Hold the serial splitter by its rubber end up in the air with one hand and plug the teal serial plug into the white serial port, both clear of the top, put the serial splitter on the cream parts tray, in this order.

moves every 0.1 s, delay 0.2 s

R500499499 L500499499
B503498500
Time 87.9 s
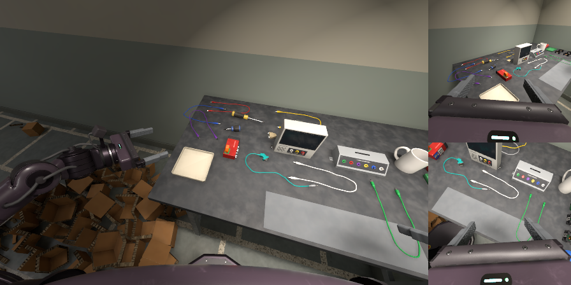C549 R631612280496583555597489523110e600539176 L452603340577527558558508419110e373579228

B511492501
B522485503
B533478504
B541473504
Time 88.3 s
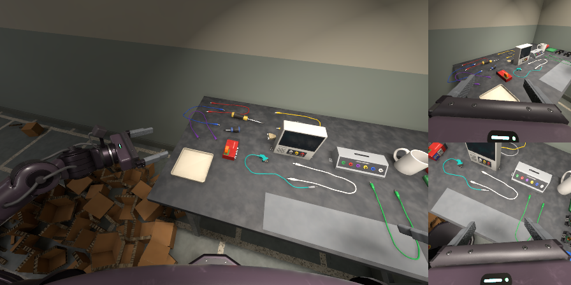C549 R632611281496583556597489523110e601539179 L453602341577526558558508419110e374579230

B547469504
B550466505
B551466506
B550467506
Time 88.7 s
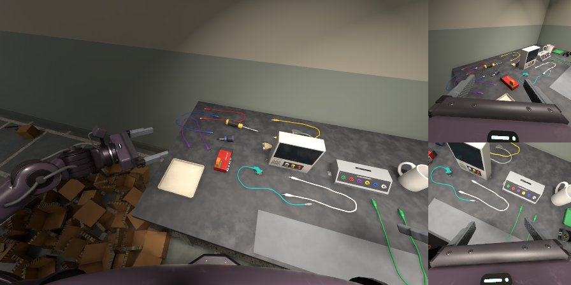C550 R631612280496583555597489523110e600538176 L453603340577527558558508419110e373579228

B546470505
B539474504
B530479503
R497498496 B521486502
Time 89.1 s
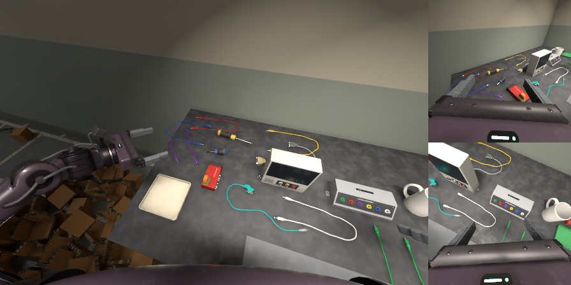C550 R631612280496583555597490523110e599538175 L452603340577527558558507419110e372579227

B510493501
hold
hold
hold
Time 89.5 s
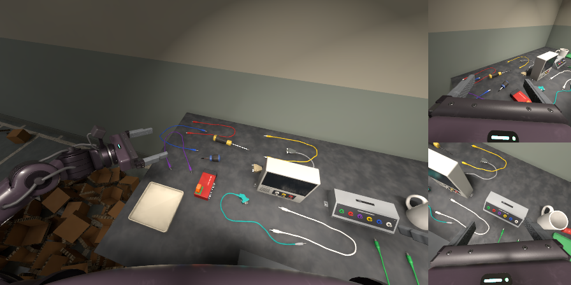C550 R631612280496583555597489523110e599538176 L452603339577527558558508419110e373579227

hold
hold
hold
hold
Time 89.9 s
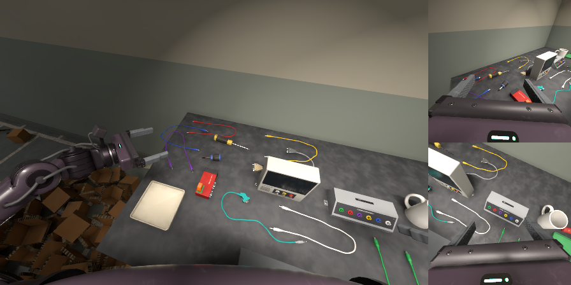C549 R631612280496583555597489523110e600538177 L453603340577527558558508419110e373579228

hold
R492494501500497499500
R484489505500493499500
R472484510499489498500
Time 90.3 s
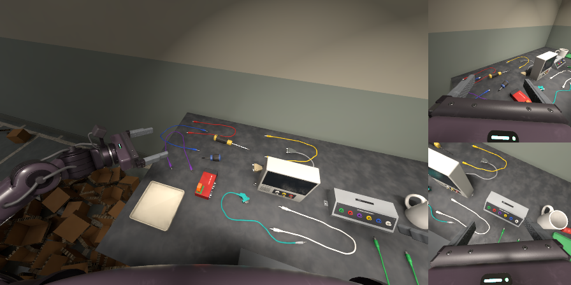C549 R630611281495583555596489525110e600538177 L453603340577527558558508419110e373579228

R462480514499485497496
R453480518499481497500e511498509
R448482520499479496495
R446486522499479496500
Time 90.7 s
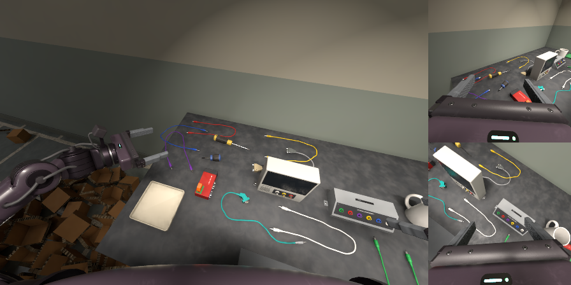C549 R614603287487584552588486546110e602536179 L453603340577527558558508419110e373579228

R448490521499480497500
R459494516499484498500
R471498511500489499500e519510523
R477499509500492499500e525535523
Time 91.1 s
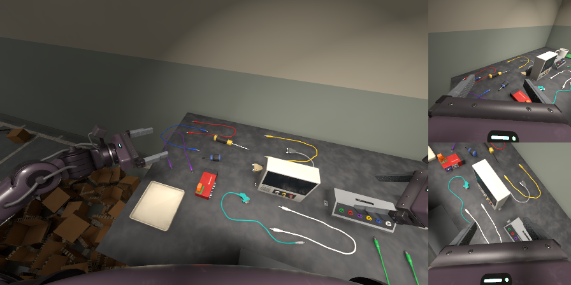C550 R593599296478587545570482569105e612535189 L453603340577527558558508419110e373579228

R478499508500492499500e527552532
R477499510500491498496e526549541
R472501512499489497500e522532549
R467503514499487497500e519508549
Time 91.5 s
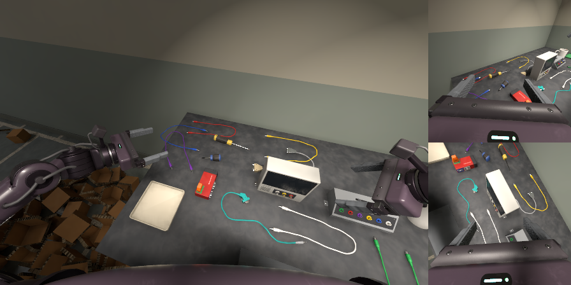C549 R582599300474587542560481578105e623553203 L453603340577527558558508419110e373579228

R464504516499486497500e515490548
R457506518499484497500
R449509521499481497497
R447512523499480497500
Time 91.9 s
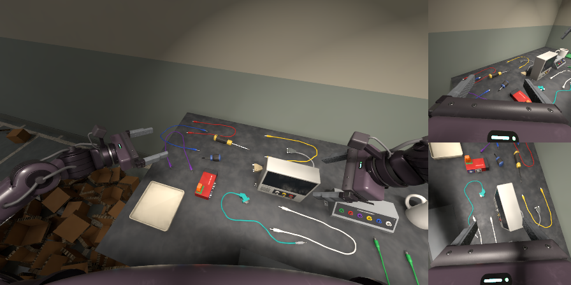C550 R563601309469590532537480591098e630552226 L453603340577527558558508419110e373579228

R448515524499480497500
R449516523499480496500
R449518522499479496496e474497572
R450520522499478496500
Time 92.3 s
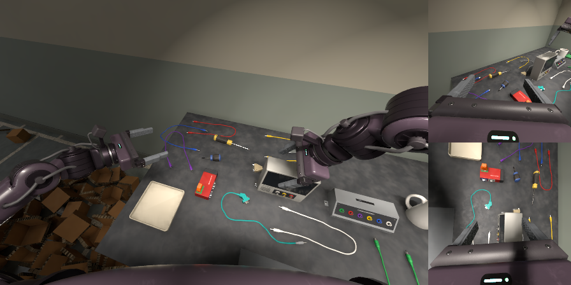C550 R543608318466592521511481598098e626550260 L453603340577527558558508419110e373579227

R452522522500478496500
R453525522499477496500
R455526522499477496496
R456527521499476496500e446498543
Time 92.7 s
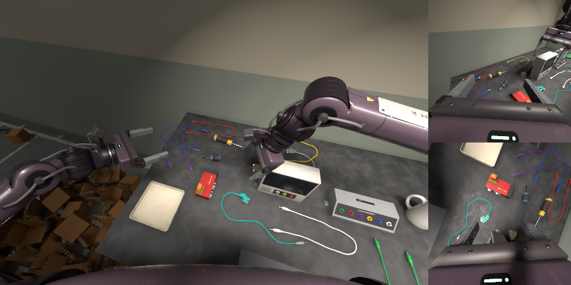C550 R519619329468595506471485595090e608550288 L453603339577527558558508419110e373579227

R458529521499474496500e441492538
R464529520499473495500e439494532
R469529517499473495500e435495524
R475526514499473496500e438490517
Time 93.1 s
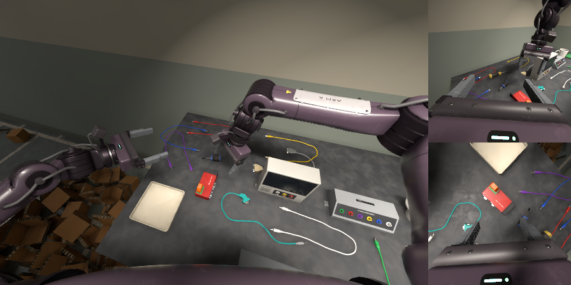C550 R503631337474596493440490579090e583549304 L453603339577527558558507419110e374579227

R482524511499473496500e438488510
R490520508499475496500e443484504
R496516504500478496500e449479498
R502510502500483497500e464482496
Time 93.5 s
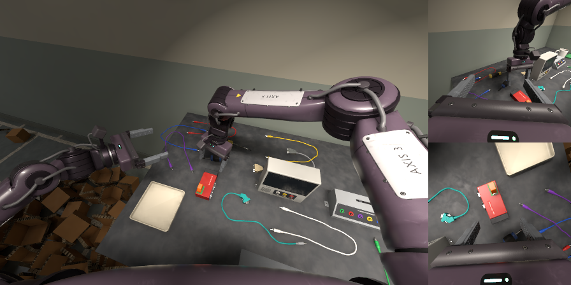C550 R494643342486597482413497549090e557544309 L453603339577527558558507419110e374579226

R504505500500489498500e477490496
R504502499500495499500e488496498
hold
hold
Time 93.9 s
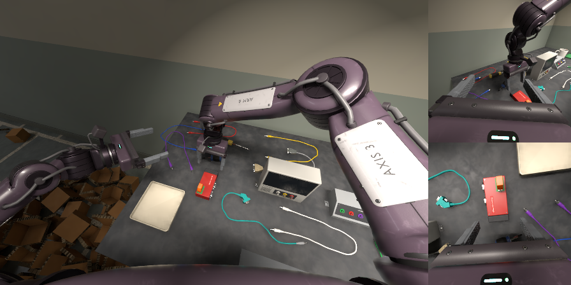C550 R495646343493598480405500532090e546538307 L453603339577527558558508419110e374579227

R500499499
hold
hold
hold
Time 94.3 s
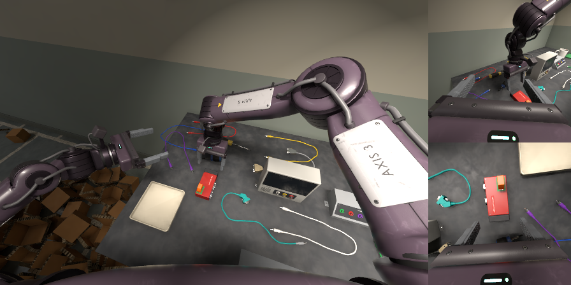C550 R495646343493598480405500532090e546538307 L453603339577527558558507419110e374579227

hold
hold
R502499498
hold
R502499498
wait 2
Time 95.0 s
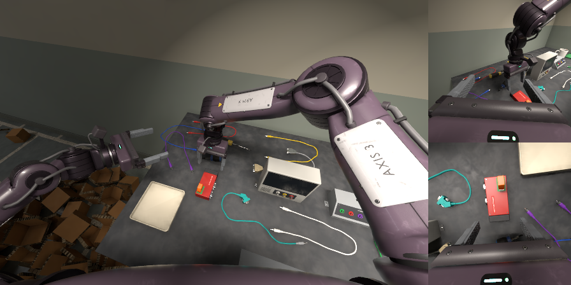C550 R495646343493598480405500532090e546538307 L453603339577527558558507419110e374579227

hold
R501506498500500500497
R501514498
R500523497500499500500
R500528497
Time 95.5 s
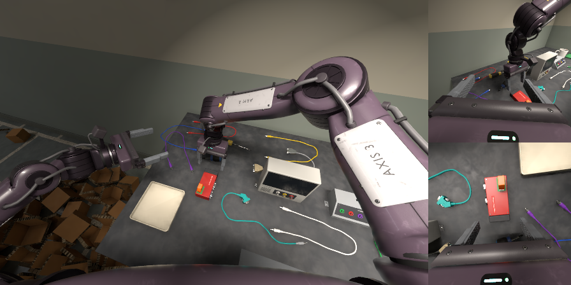C550 R495648343493598480405500532090e546540308 L453603339577527558558508419110e374579227

R501527497501499500497
R501521498
R501515498
R500512498
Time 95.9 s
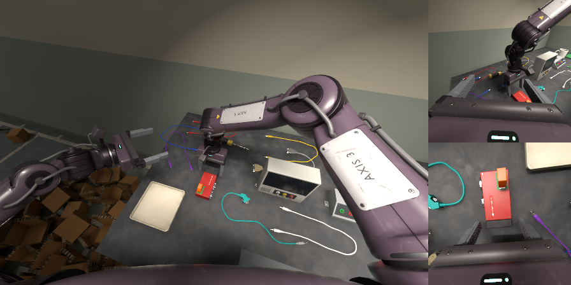C550 R495659342494598480405500531084e543547308 L453603339577527558558507419110e374579226

R501507498
hold
hold
R501499499500500500460
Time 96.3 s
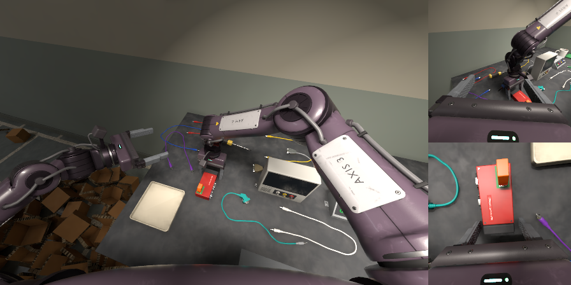C550 R495664342494598480405500531084e542550308 L453603339577527558558507419110e374579227

R501499499500500500460
R501499499500500500460
hold
R501499499500500500460
R501499499500500501460
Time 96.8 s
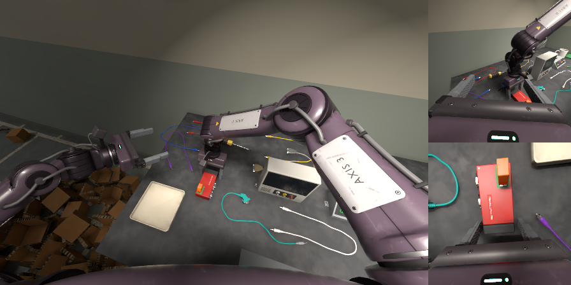C550 R495664342494598480405500531064e542550308 L453603339577527558558507419110e374579227

R501499498500500501490
R501499498500500500490
R501499499500500500490
hold
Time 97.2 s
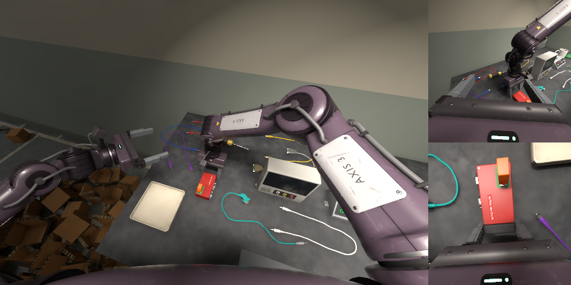C550 R495664342494598480405500531062e542550308 L453603339577527558558507419110e374579227

hold
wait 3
R502493494 L502502501500501501474
R502486488500501500500 L503507504500503501461
R501482483498504502500 L505514507501506502500
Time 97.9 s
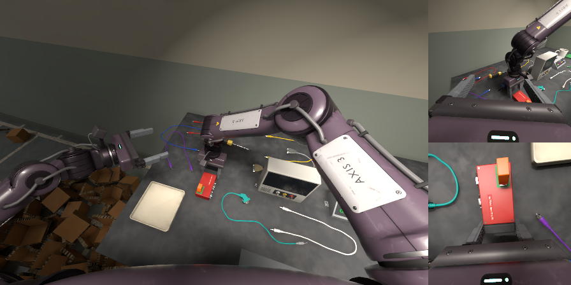C550 R495663341493598480405500531062e543549308 L453604340578527557557508418110e374579228

R499482479497508504500 L506520510501509503500
R497481476496510506500 L507524512500510504462e504511532
R493480473495512507500 L512526510500512505500e513528533
R491480470494514508500 L519528508501515505500
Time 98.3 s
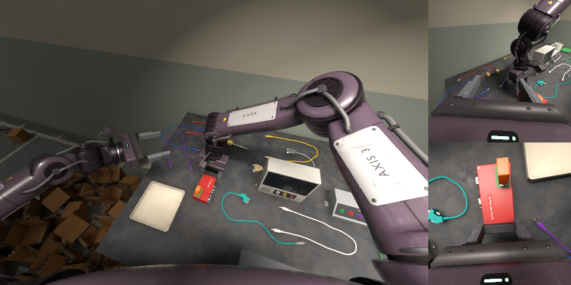C550 R494655333486597479409496541062e554543309 L455612345583530548547510412070e373578239

R490479467494516509500 L524528506501517506494
R486476460493519510500 L535531502501521507500
R482474454493520511500 L545533497501524509500
R480475455493519512500 L551529490501525510500
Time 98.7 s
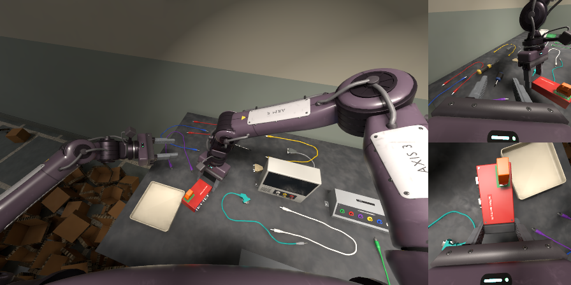C550 R489646318468592476423490563062e571543307 L466626348590537525521514403055e382589257

R479477458493518511500e526512492 L553524484501525509500
R478481461493517510500e519512494 L554520479501525509500
R478484465494516509500 L554516476501524509500e537487548
R478486468495515509500 L553513473501523508500e536475548
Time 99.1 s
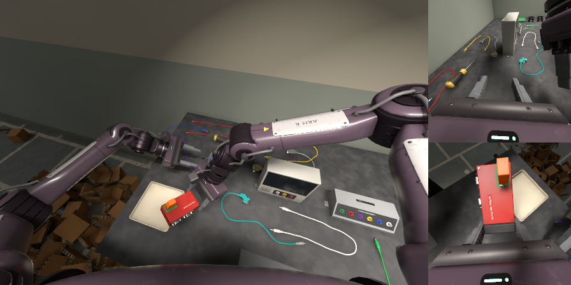C550 R479636300448583480446486583062e583547304 L488637342587548491481516403055e397591280

R478487470495515509500 L551511471502523509500e542470546
R476490472494515509500 L550511469502524509500e552467544
R475492475495515509500 L548510468501525509500e563464540
R474495478495515508500 L542511469501526509500e572464532
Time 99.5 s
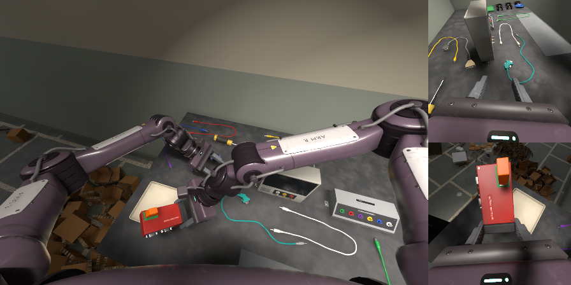C550 R469632287434574487469489594062e585555303 L511643330572559462446513417055e415579300

R473498481495514508500 L534511472501526509500e579465522
R474500485496513508500 L524510477502524509500e577470510
R477501489496512507500 L515509483502521508500e570477500
R483502493497509505500 L507508488501515506500e551486495
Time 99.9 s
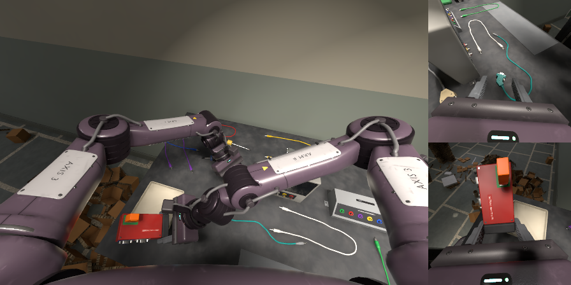C550 R457630279424565498492493599062e579566304 L526648318544568441417505444055e446564310

R489503497499505503500 L502505493501510503500e531493494
R494501499
L499500499500501501500
R499499499500500501500
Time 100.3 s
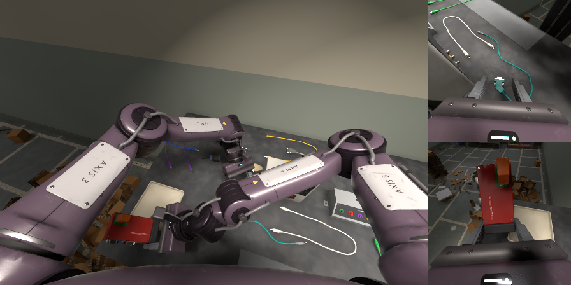C550 R452632278421562503501496600062e575572303 L529650316529570435409500459055e461560308

hold
hold
hold
hold
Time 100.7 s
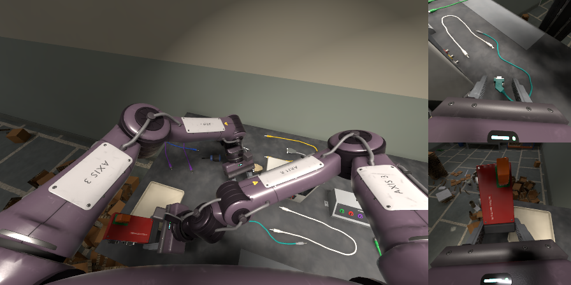C550 R452632277421561503501496600062e576572303 L529650316529571435409499459055e461560308

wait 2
R498499500 L499499497
hold
R498499499
L499499498
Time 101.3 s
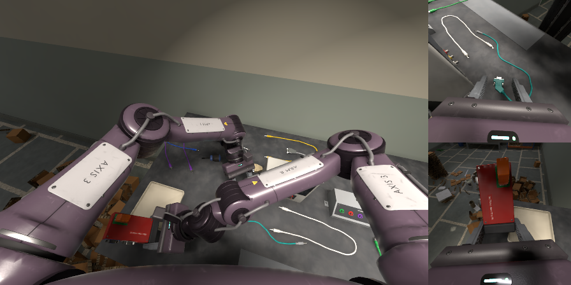C550 R451632278421561503501496600062e575572303 L529650316529571435409500459055e461560308

hold
L499499498500500499497
L500502497
L500507496
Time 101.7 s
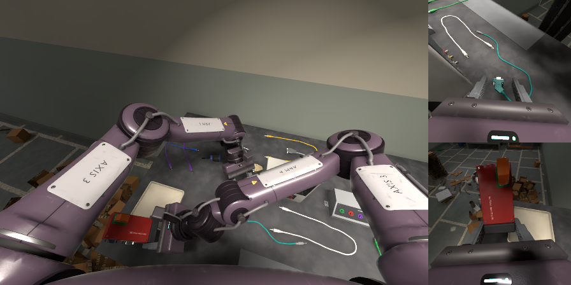C550 R451632278421561503501496600062e575572303 L529650315529570435409500459055e460560309

L501514495
L502519493501499500496e503508499
L503519492e503508499
L501515494e504507498
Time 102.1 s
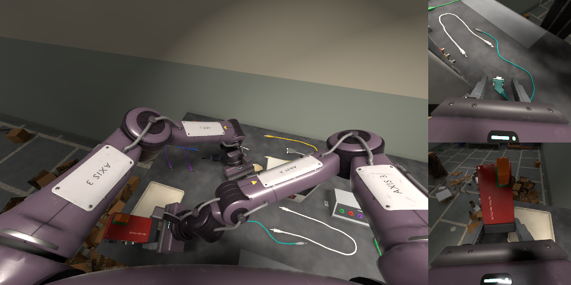C550 R451632278421561503501496600062e575572303 L529656314530570436409500458048e461563308

L501512496
L501509497
L500506498
hold
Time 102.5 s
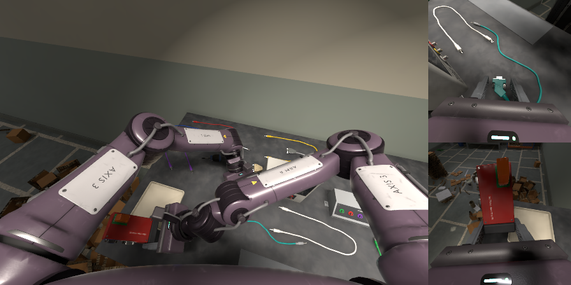C550 R451632278421561503501496600062e575572303 L530662312530571436409500458048e463566307

hold
L499499498500500500460
L499499498500500500460
L500499499500500500460
L500499499
L499499498500500500460
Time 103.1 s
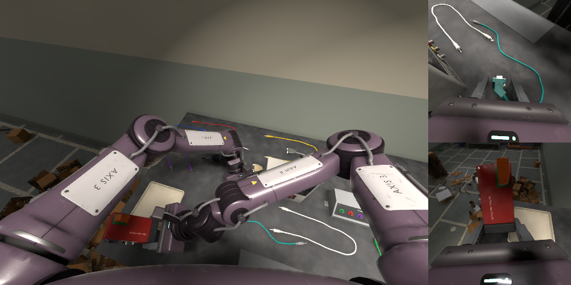C550 R451632278421561503501496600062e575572303 L530663312530571436409500458048e463566307

L499499498500500500469
hold
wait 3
L499491499
L498481499500499500500
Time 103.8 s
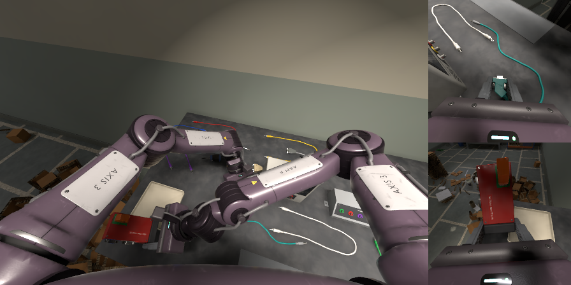C550 R451632278421561503501496600062e575572303 L530663312530571436409500458030e463566307

L494469498496497502500
L490460496490494503500
L484458496484490504500
L479460495479487505500
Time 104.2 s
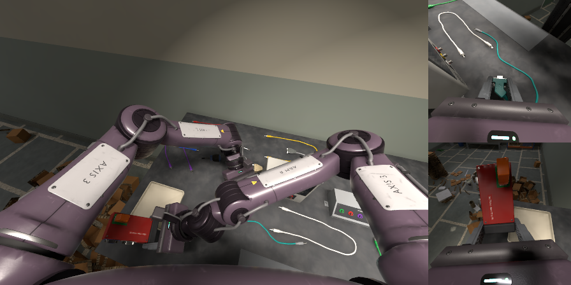C550 R451632278421561503501496600062e575572303 L528651311532567433412495454030e456559310

L479464494478487506500
L482469495481488505500
L487477496486491504500
L491485497490495502500
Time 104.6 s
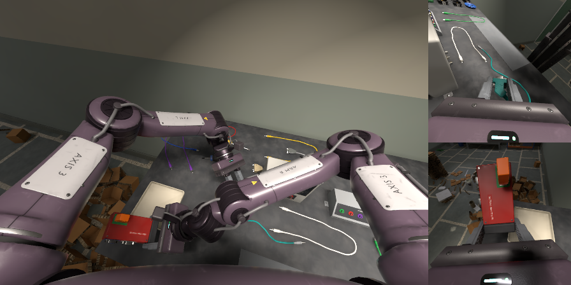C550 R451632278421561503501496600062e575572303 L520635310541548423423473442030e443558311

L496492497495498501500
hold
hold
hold
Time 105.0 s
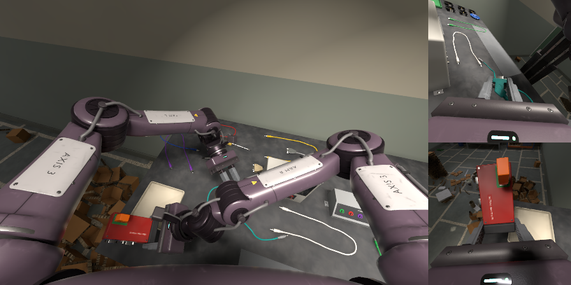C550 R451632278421561503501496600062e575572303 L518631309544542421427466441030e440558311

hold
L493497501497498501500
L485493503493495502500
R500500499 L474489506488492503500
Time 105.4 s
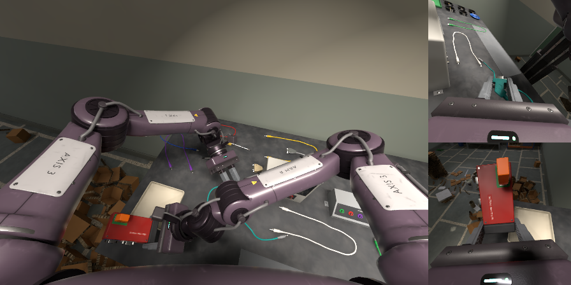C550 R451632278421561503501496600062e575572303 L516631310545541420428464441030e439558311

R501500499 L465486507483489504500
R507501499500501501500 L461484506480487506500
R513503498499503502500 L460483504478487506500
R521505498499504504500 L463483503478486506500e474506493
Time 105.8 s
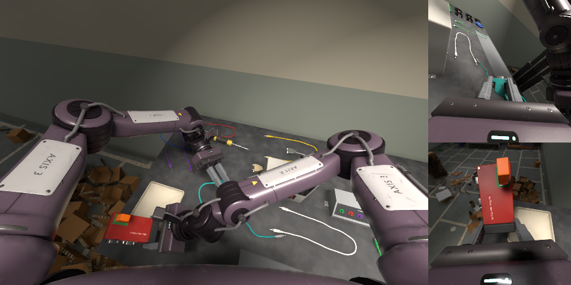C550 R453632277421561504502496600062e577573303 L503625313556526421440446441030e428559309

R527507499499505504500 L466484502478486506500e470507490
R531508502498506505500 L470485500477486506500e465509485
R533510503498507506500 L472486498477486506500e461513480
R535512506498509506500 L475487497478486506500e457518472
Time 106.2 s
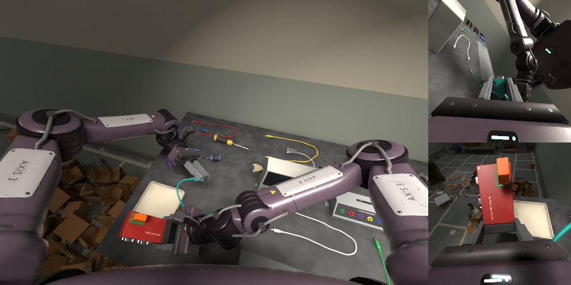C550 R465636278417555509511500599062e591576296 L485617315573503432461420455030e412562303

R536513509498510507500 L478489497478486506500e458524465
R534512513497510508500 L481490497477485506500e459531457
R532513517497510508500e529505464 L483491497477485506500e463532450
R529512521497511508500e523506467 L486492498478485506500e468528446
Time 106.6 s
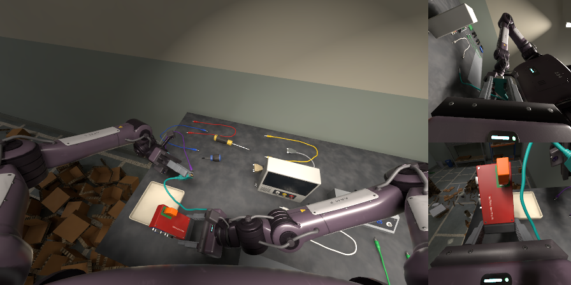C550 R481641284414547520525506597062e607577282 L476613314586490451476405478030e392573287

R526511525497512508500 L489494499478485506500e474522445
R519506529497513509500 L492496500478485507500e479515447
R513503532497513510500 L494497501478485506500e483509451
R507498535496513510500 L498498502478485506500
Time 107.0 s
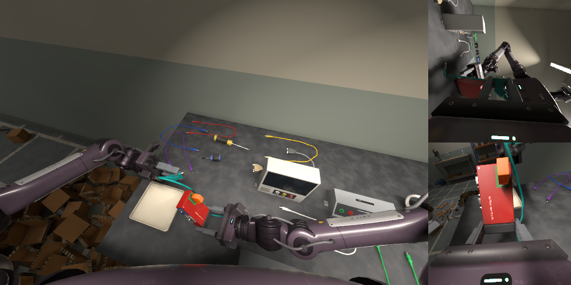C550 R490646296413537534541515590062e615580271 L471611314596487475488401507030e380583263

R501492537496514510500 L501499503478485506500
R492483537497515510500 L504502505478485505500
R486476535497515510500 L506503506479486505500
R484475528497512509500 L506503505483489504500
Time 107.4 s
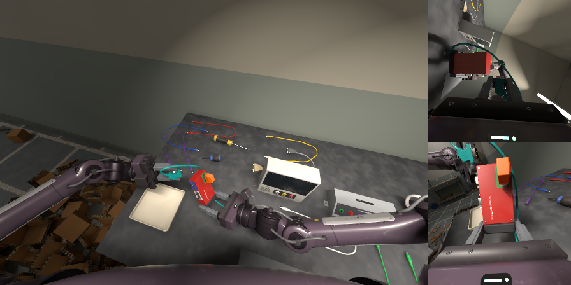C550 R490642311417528548554526580062e612584272 L472612315600491497492406533030e376585245

R485477520498509507500 L506503504488492503500
R488481512499506504500 L505502503492494502500
R492486507499504503500 L504501501495496502500
R496491503 L503500499497498501500
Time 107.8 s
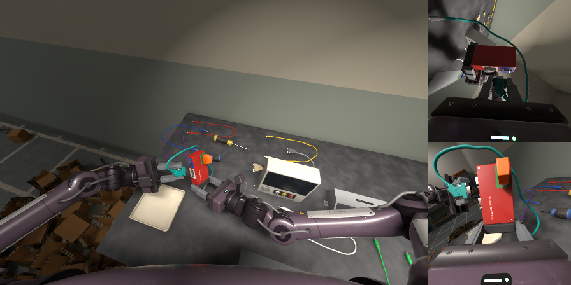C550 R484633321422522559562535570062e607588275 L474613318599496512491414551030e376586239

hold
L501500499
hold
hold
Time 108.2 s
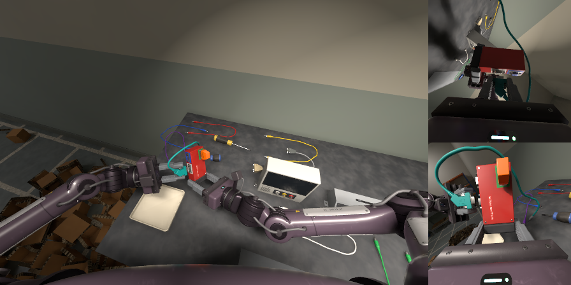C550 R482631322423521560563536569062e606589276 L474614318599498514490416553030e376586238

hold
hold
hold
L502499499
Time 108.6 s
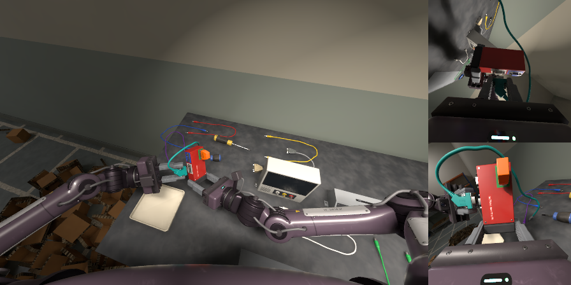C550 R482631322423521560563536569062e606589276 L474614318599498514490416553030e376586239

R502499499
hold
hold
hold
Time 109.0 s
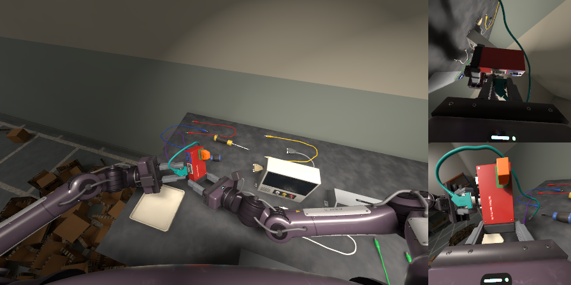C550 R483631322423521560563536569062e606589276 L475614318599498514490416553030e376586239

L502501499
L503503499
hold
hold
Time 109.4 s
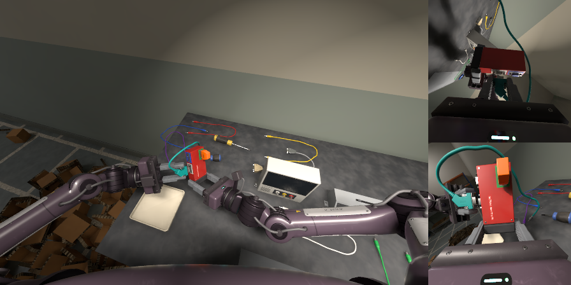C550 R483631322423521560563536569062e606589276 L475615318599498514490416553030e376587239

hold
hold
L501501499
L502501500
R500499498501500500500 L503500500
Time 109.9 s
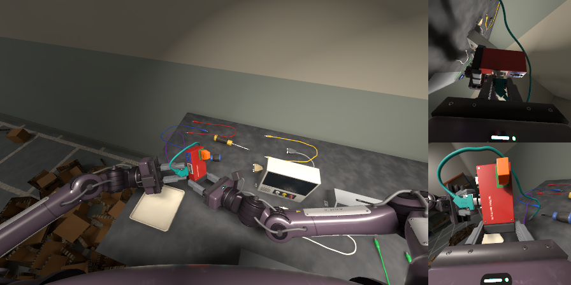C550 R483631322423521560563536569062e606589276 L475615318599498514491416553030e377587239

R500498498 L503500500
R499497496501499500500 L503501501
R497496495502498499500e498497505 L504502503
R495496494503497499500 L505503505500499501500
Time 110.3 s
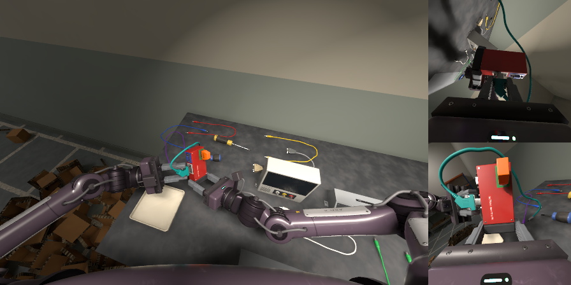C550 R483631322423521560564536568062e606589275 L476615319599497514490416553030e377588240

R493495492504496500500 L506503506500498502500
R492494490504495500500 L507503506
R491493489504494499500 L507503506
hold
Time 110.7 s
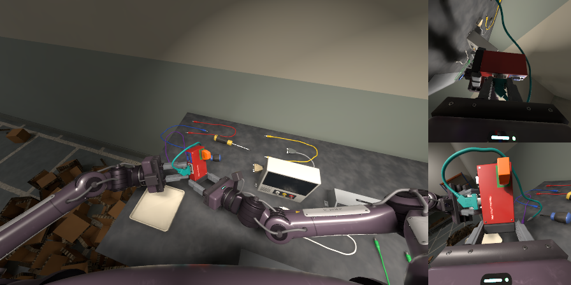C550 R483631322424521561564534569062e606588276 L477616320599498513491416553030e378589241

hold
R493493492502496501500 L503501501
R495495494501497502500 L501500498501498501500
R499496498500499502500 L499499496501499500500
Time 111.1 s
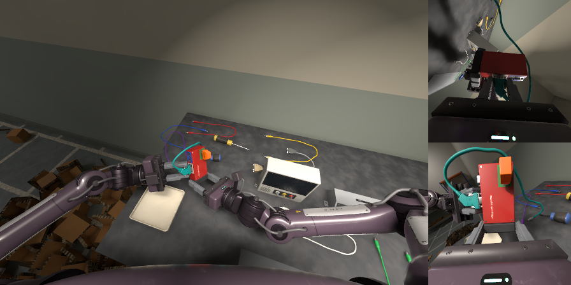C550 R483631322423522560564534569062e606588276 L477616320599498513491416553030e378589241

R502498501499501502500 L498498496501500500500
R503499503 L499498496
R504500503499502501500 L499499496500501500500
R504500503
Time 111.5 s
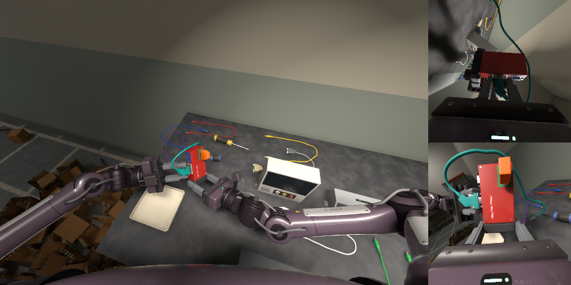C550 R482631321422521559563536569062e606588276 L476615320599498514490415552030e377588240

hold
L500499496
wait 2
R503499502500501500500 L501500497
R502499501 L501500498500501500524
R501499500500501500500 L501500498
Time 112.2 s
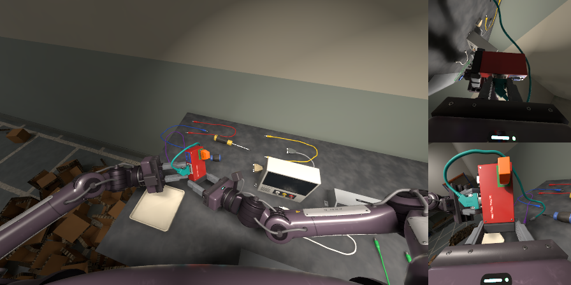C550 R482631321422521559563536569062e606588276 L476615320599498514490415552030e377589240

hold
hold
hold
hold
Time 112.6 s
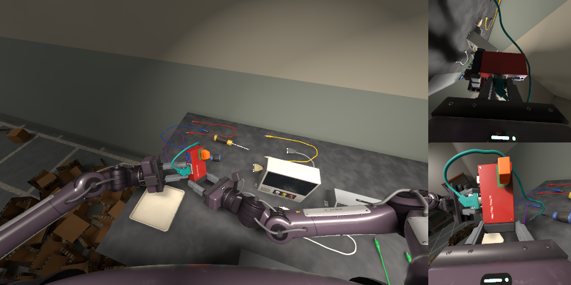C550 R483631321423521560563536569062e606588276 L477616320599497514490416553041e377589240

hold
hold
L499499499
L494500499
L487501499
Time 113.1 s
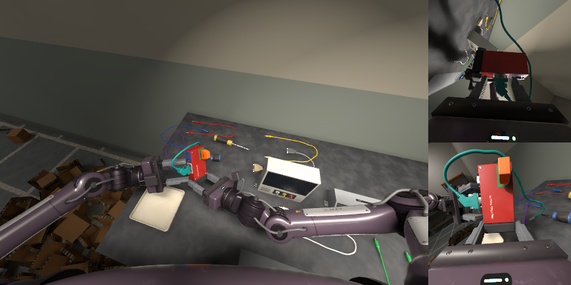C550 R483631321423521560563536569062e606588276 L477616320599497513491415553054e377588241

L477503499
L471503499
L480501499
hold
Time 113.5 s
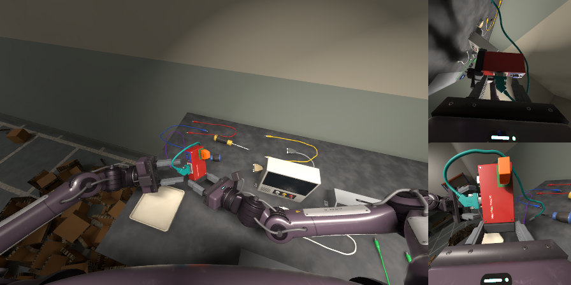C550 R483631321423521560563536569062e606588276 L467617320599498514491415553054e375584239

L501499499
hold
L498499499
L481500500502499503500
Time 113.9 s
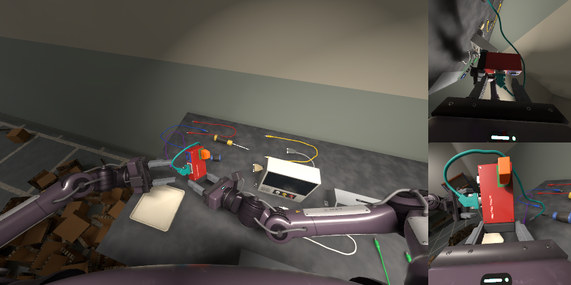C550 R483631321423521560563536569062e606588276 L465617320599498513491415553054e374583239

R499498499 L464500502504499506500
R495498500500498497500 L460498503506500509500
R491497501499497494500 L462495505507499512500
R489496502499496494500 L465493506508499514500e492464499
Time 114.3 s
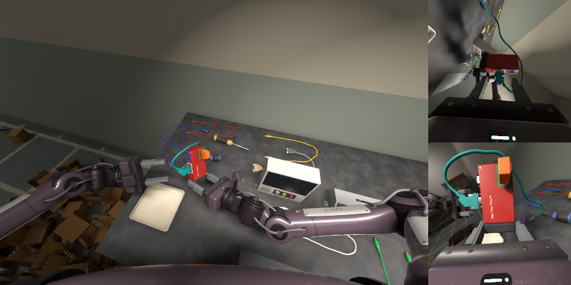C550 R482631322423523559563535569062e606588277 L452617321599505514497412548054e371573238

R486497502498495492500 L469491506508499513500e495477497
R484497503498495490500 L471490506508499512500e498493494
R483497503498494489500 L471489506508499512500e499499494
R479498504497493487500 L468486507508499512500e499497496
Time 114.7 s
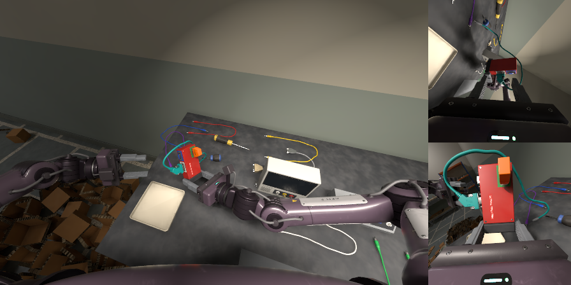C550 R476630323422533554562530572062e603584283 L439615324596521518513409539054e369563236

R471500505496490482500 L463484510509499514500e499494500
R467503506495488478500 L462483511510500515500
R469506506495488477500 L465484511509500514500
R472509503495488476500 L471486509507499512500
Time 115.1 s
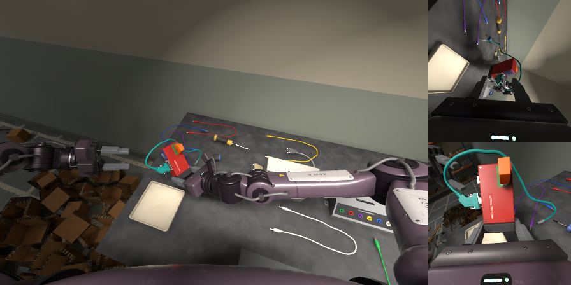C550 R464630325426553541558519579062e588576298 L424609328590537523530409527054e368562235

R476511500495487476500 L476487507507499510500
R481514497495487477500 L479489505506500509500
R486517494495488477500 L483491504505500508500
R491518491495488477500 L485493504504499507500
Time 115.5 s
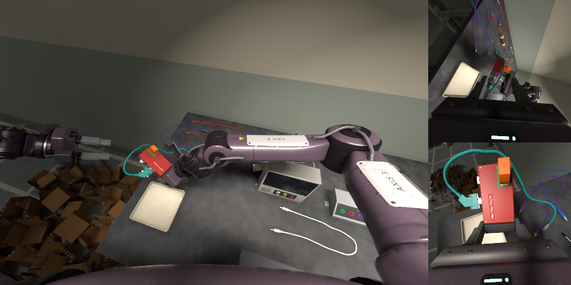C550 R452635327445580523547507588062e562567308 L411604332582549529546413518054e369560235

R497520488495488477500 L487494502503499506500
R504522482496490481500 L488494502503500505500
R512525475499495491500 L490495502503500504500
R516524474500498498500 L493496501502500504500
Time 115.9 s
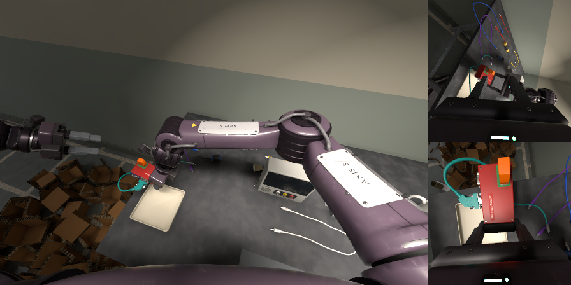C550 R449645323474596508531501595062e537562306 L404601334577555532554417513054e369559236

R515517481 L498496500
R510509488 L500497500501500501500
R504503494 L499500499
L499500498
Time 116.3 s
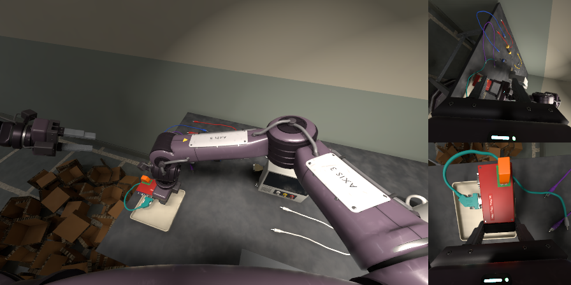C550 R454654314479597507528500596062e540566306 L401600335574558534558419511054e369558237

hold
hold
hold
hold
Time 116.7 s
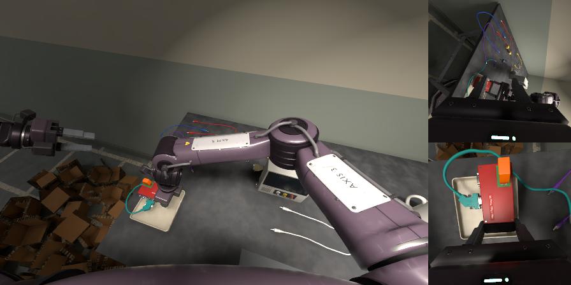C550 R455655313479598506528500596062e541566306 L401600335574557534558419511054e369558237

hold
R504502495500500501500
R508507490
R509512489
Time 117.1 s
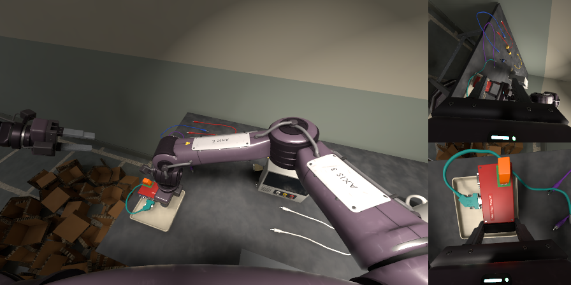C550 R455655313478597506528500596062e542567306 L401600335574557534558419511054e369558237

R508513491501500502500
R505512494
R503510497
R501504499
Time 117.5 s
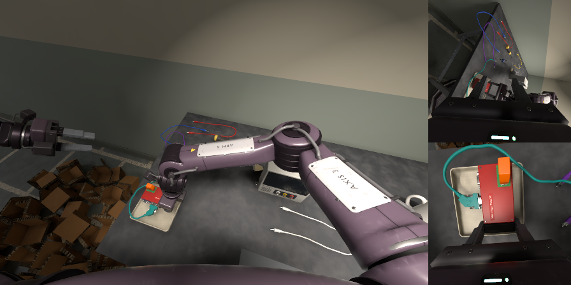C550 R458660309477597507528500596062e545570306 L401600335574557534558419511054e369558237

R501500499500500500500
R501499499
hold
hold
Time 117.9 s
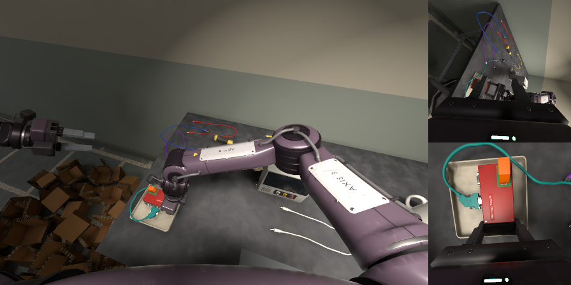C550 R458663309477597507528500596062e544571306 L401600335574557534558419511054e369558237

hold
hold
R501499499500500500516
hold
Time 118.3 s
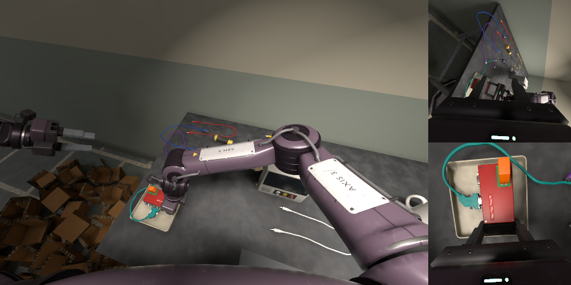C550 R458663309477597507528500596062e544571306 L401600335574557534558419511054e369558237

hold
hold
hold
hold
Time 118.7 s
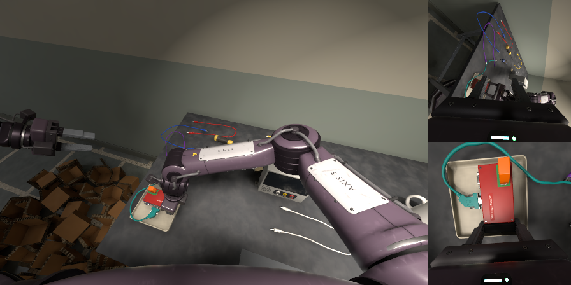C550 R458663309478597507528500596071e544571306 L401600335574557534558419511054e369558237

R501496499
R501488499
R502476499
R503463499
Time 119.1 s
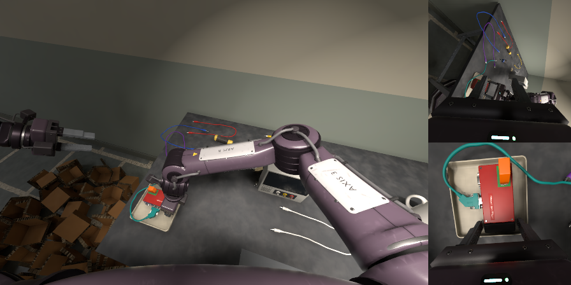C550 R458661309478597507528500596078e545570306 L401600335574557534558419511054e369558237

R505454498
R506451497
R506458497
R505470497e502479502
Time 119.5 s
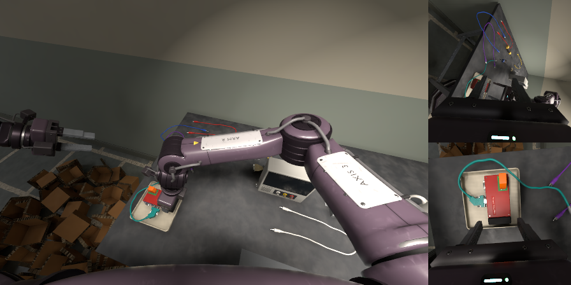C550 R460644308477597507528500596078e548561308 L401600335574557534558419511054e369558237

R503482498e498480501
R501492499
R501498499
hold
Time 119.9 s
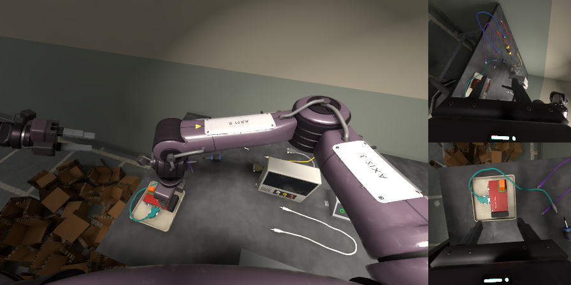C550 R461633308477597507528500596078e549553309 L401600335574557534558419511054e369558237

hold
hold
hold
hold
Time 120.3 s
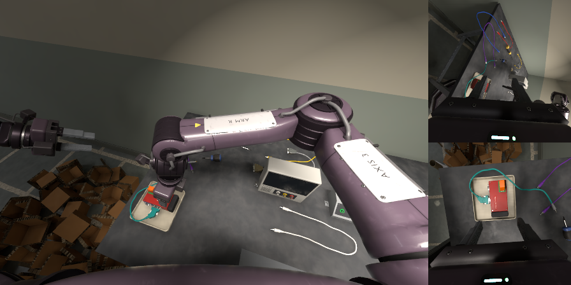C550 R461633308477597507528500596078e549553309 L401600335574557534558419511054e369558237

hold
hold
hold
hold
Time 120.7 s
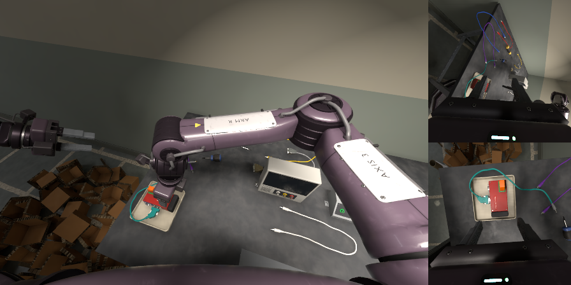C550 R461633308477597507528500596078e549553309 L401600335574557534558419511054e369558237

done
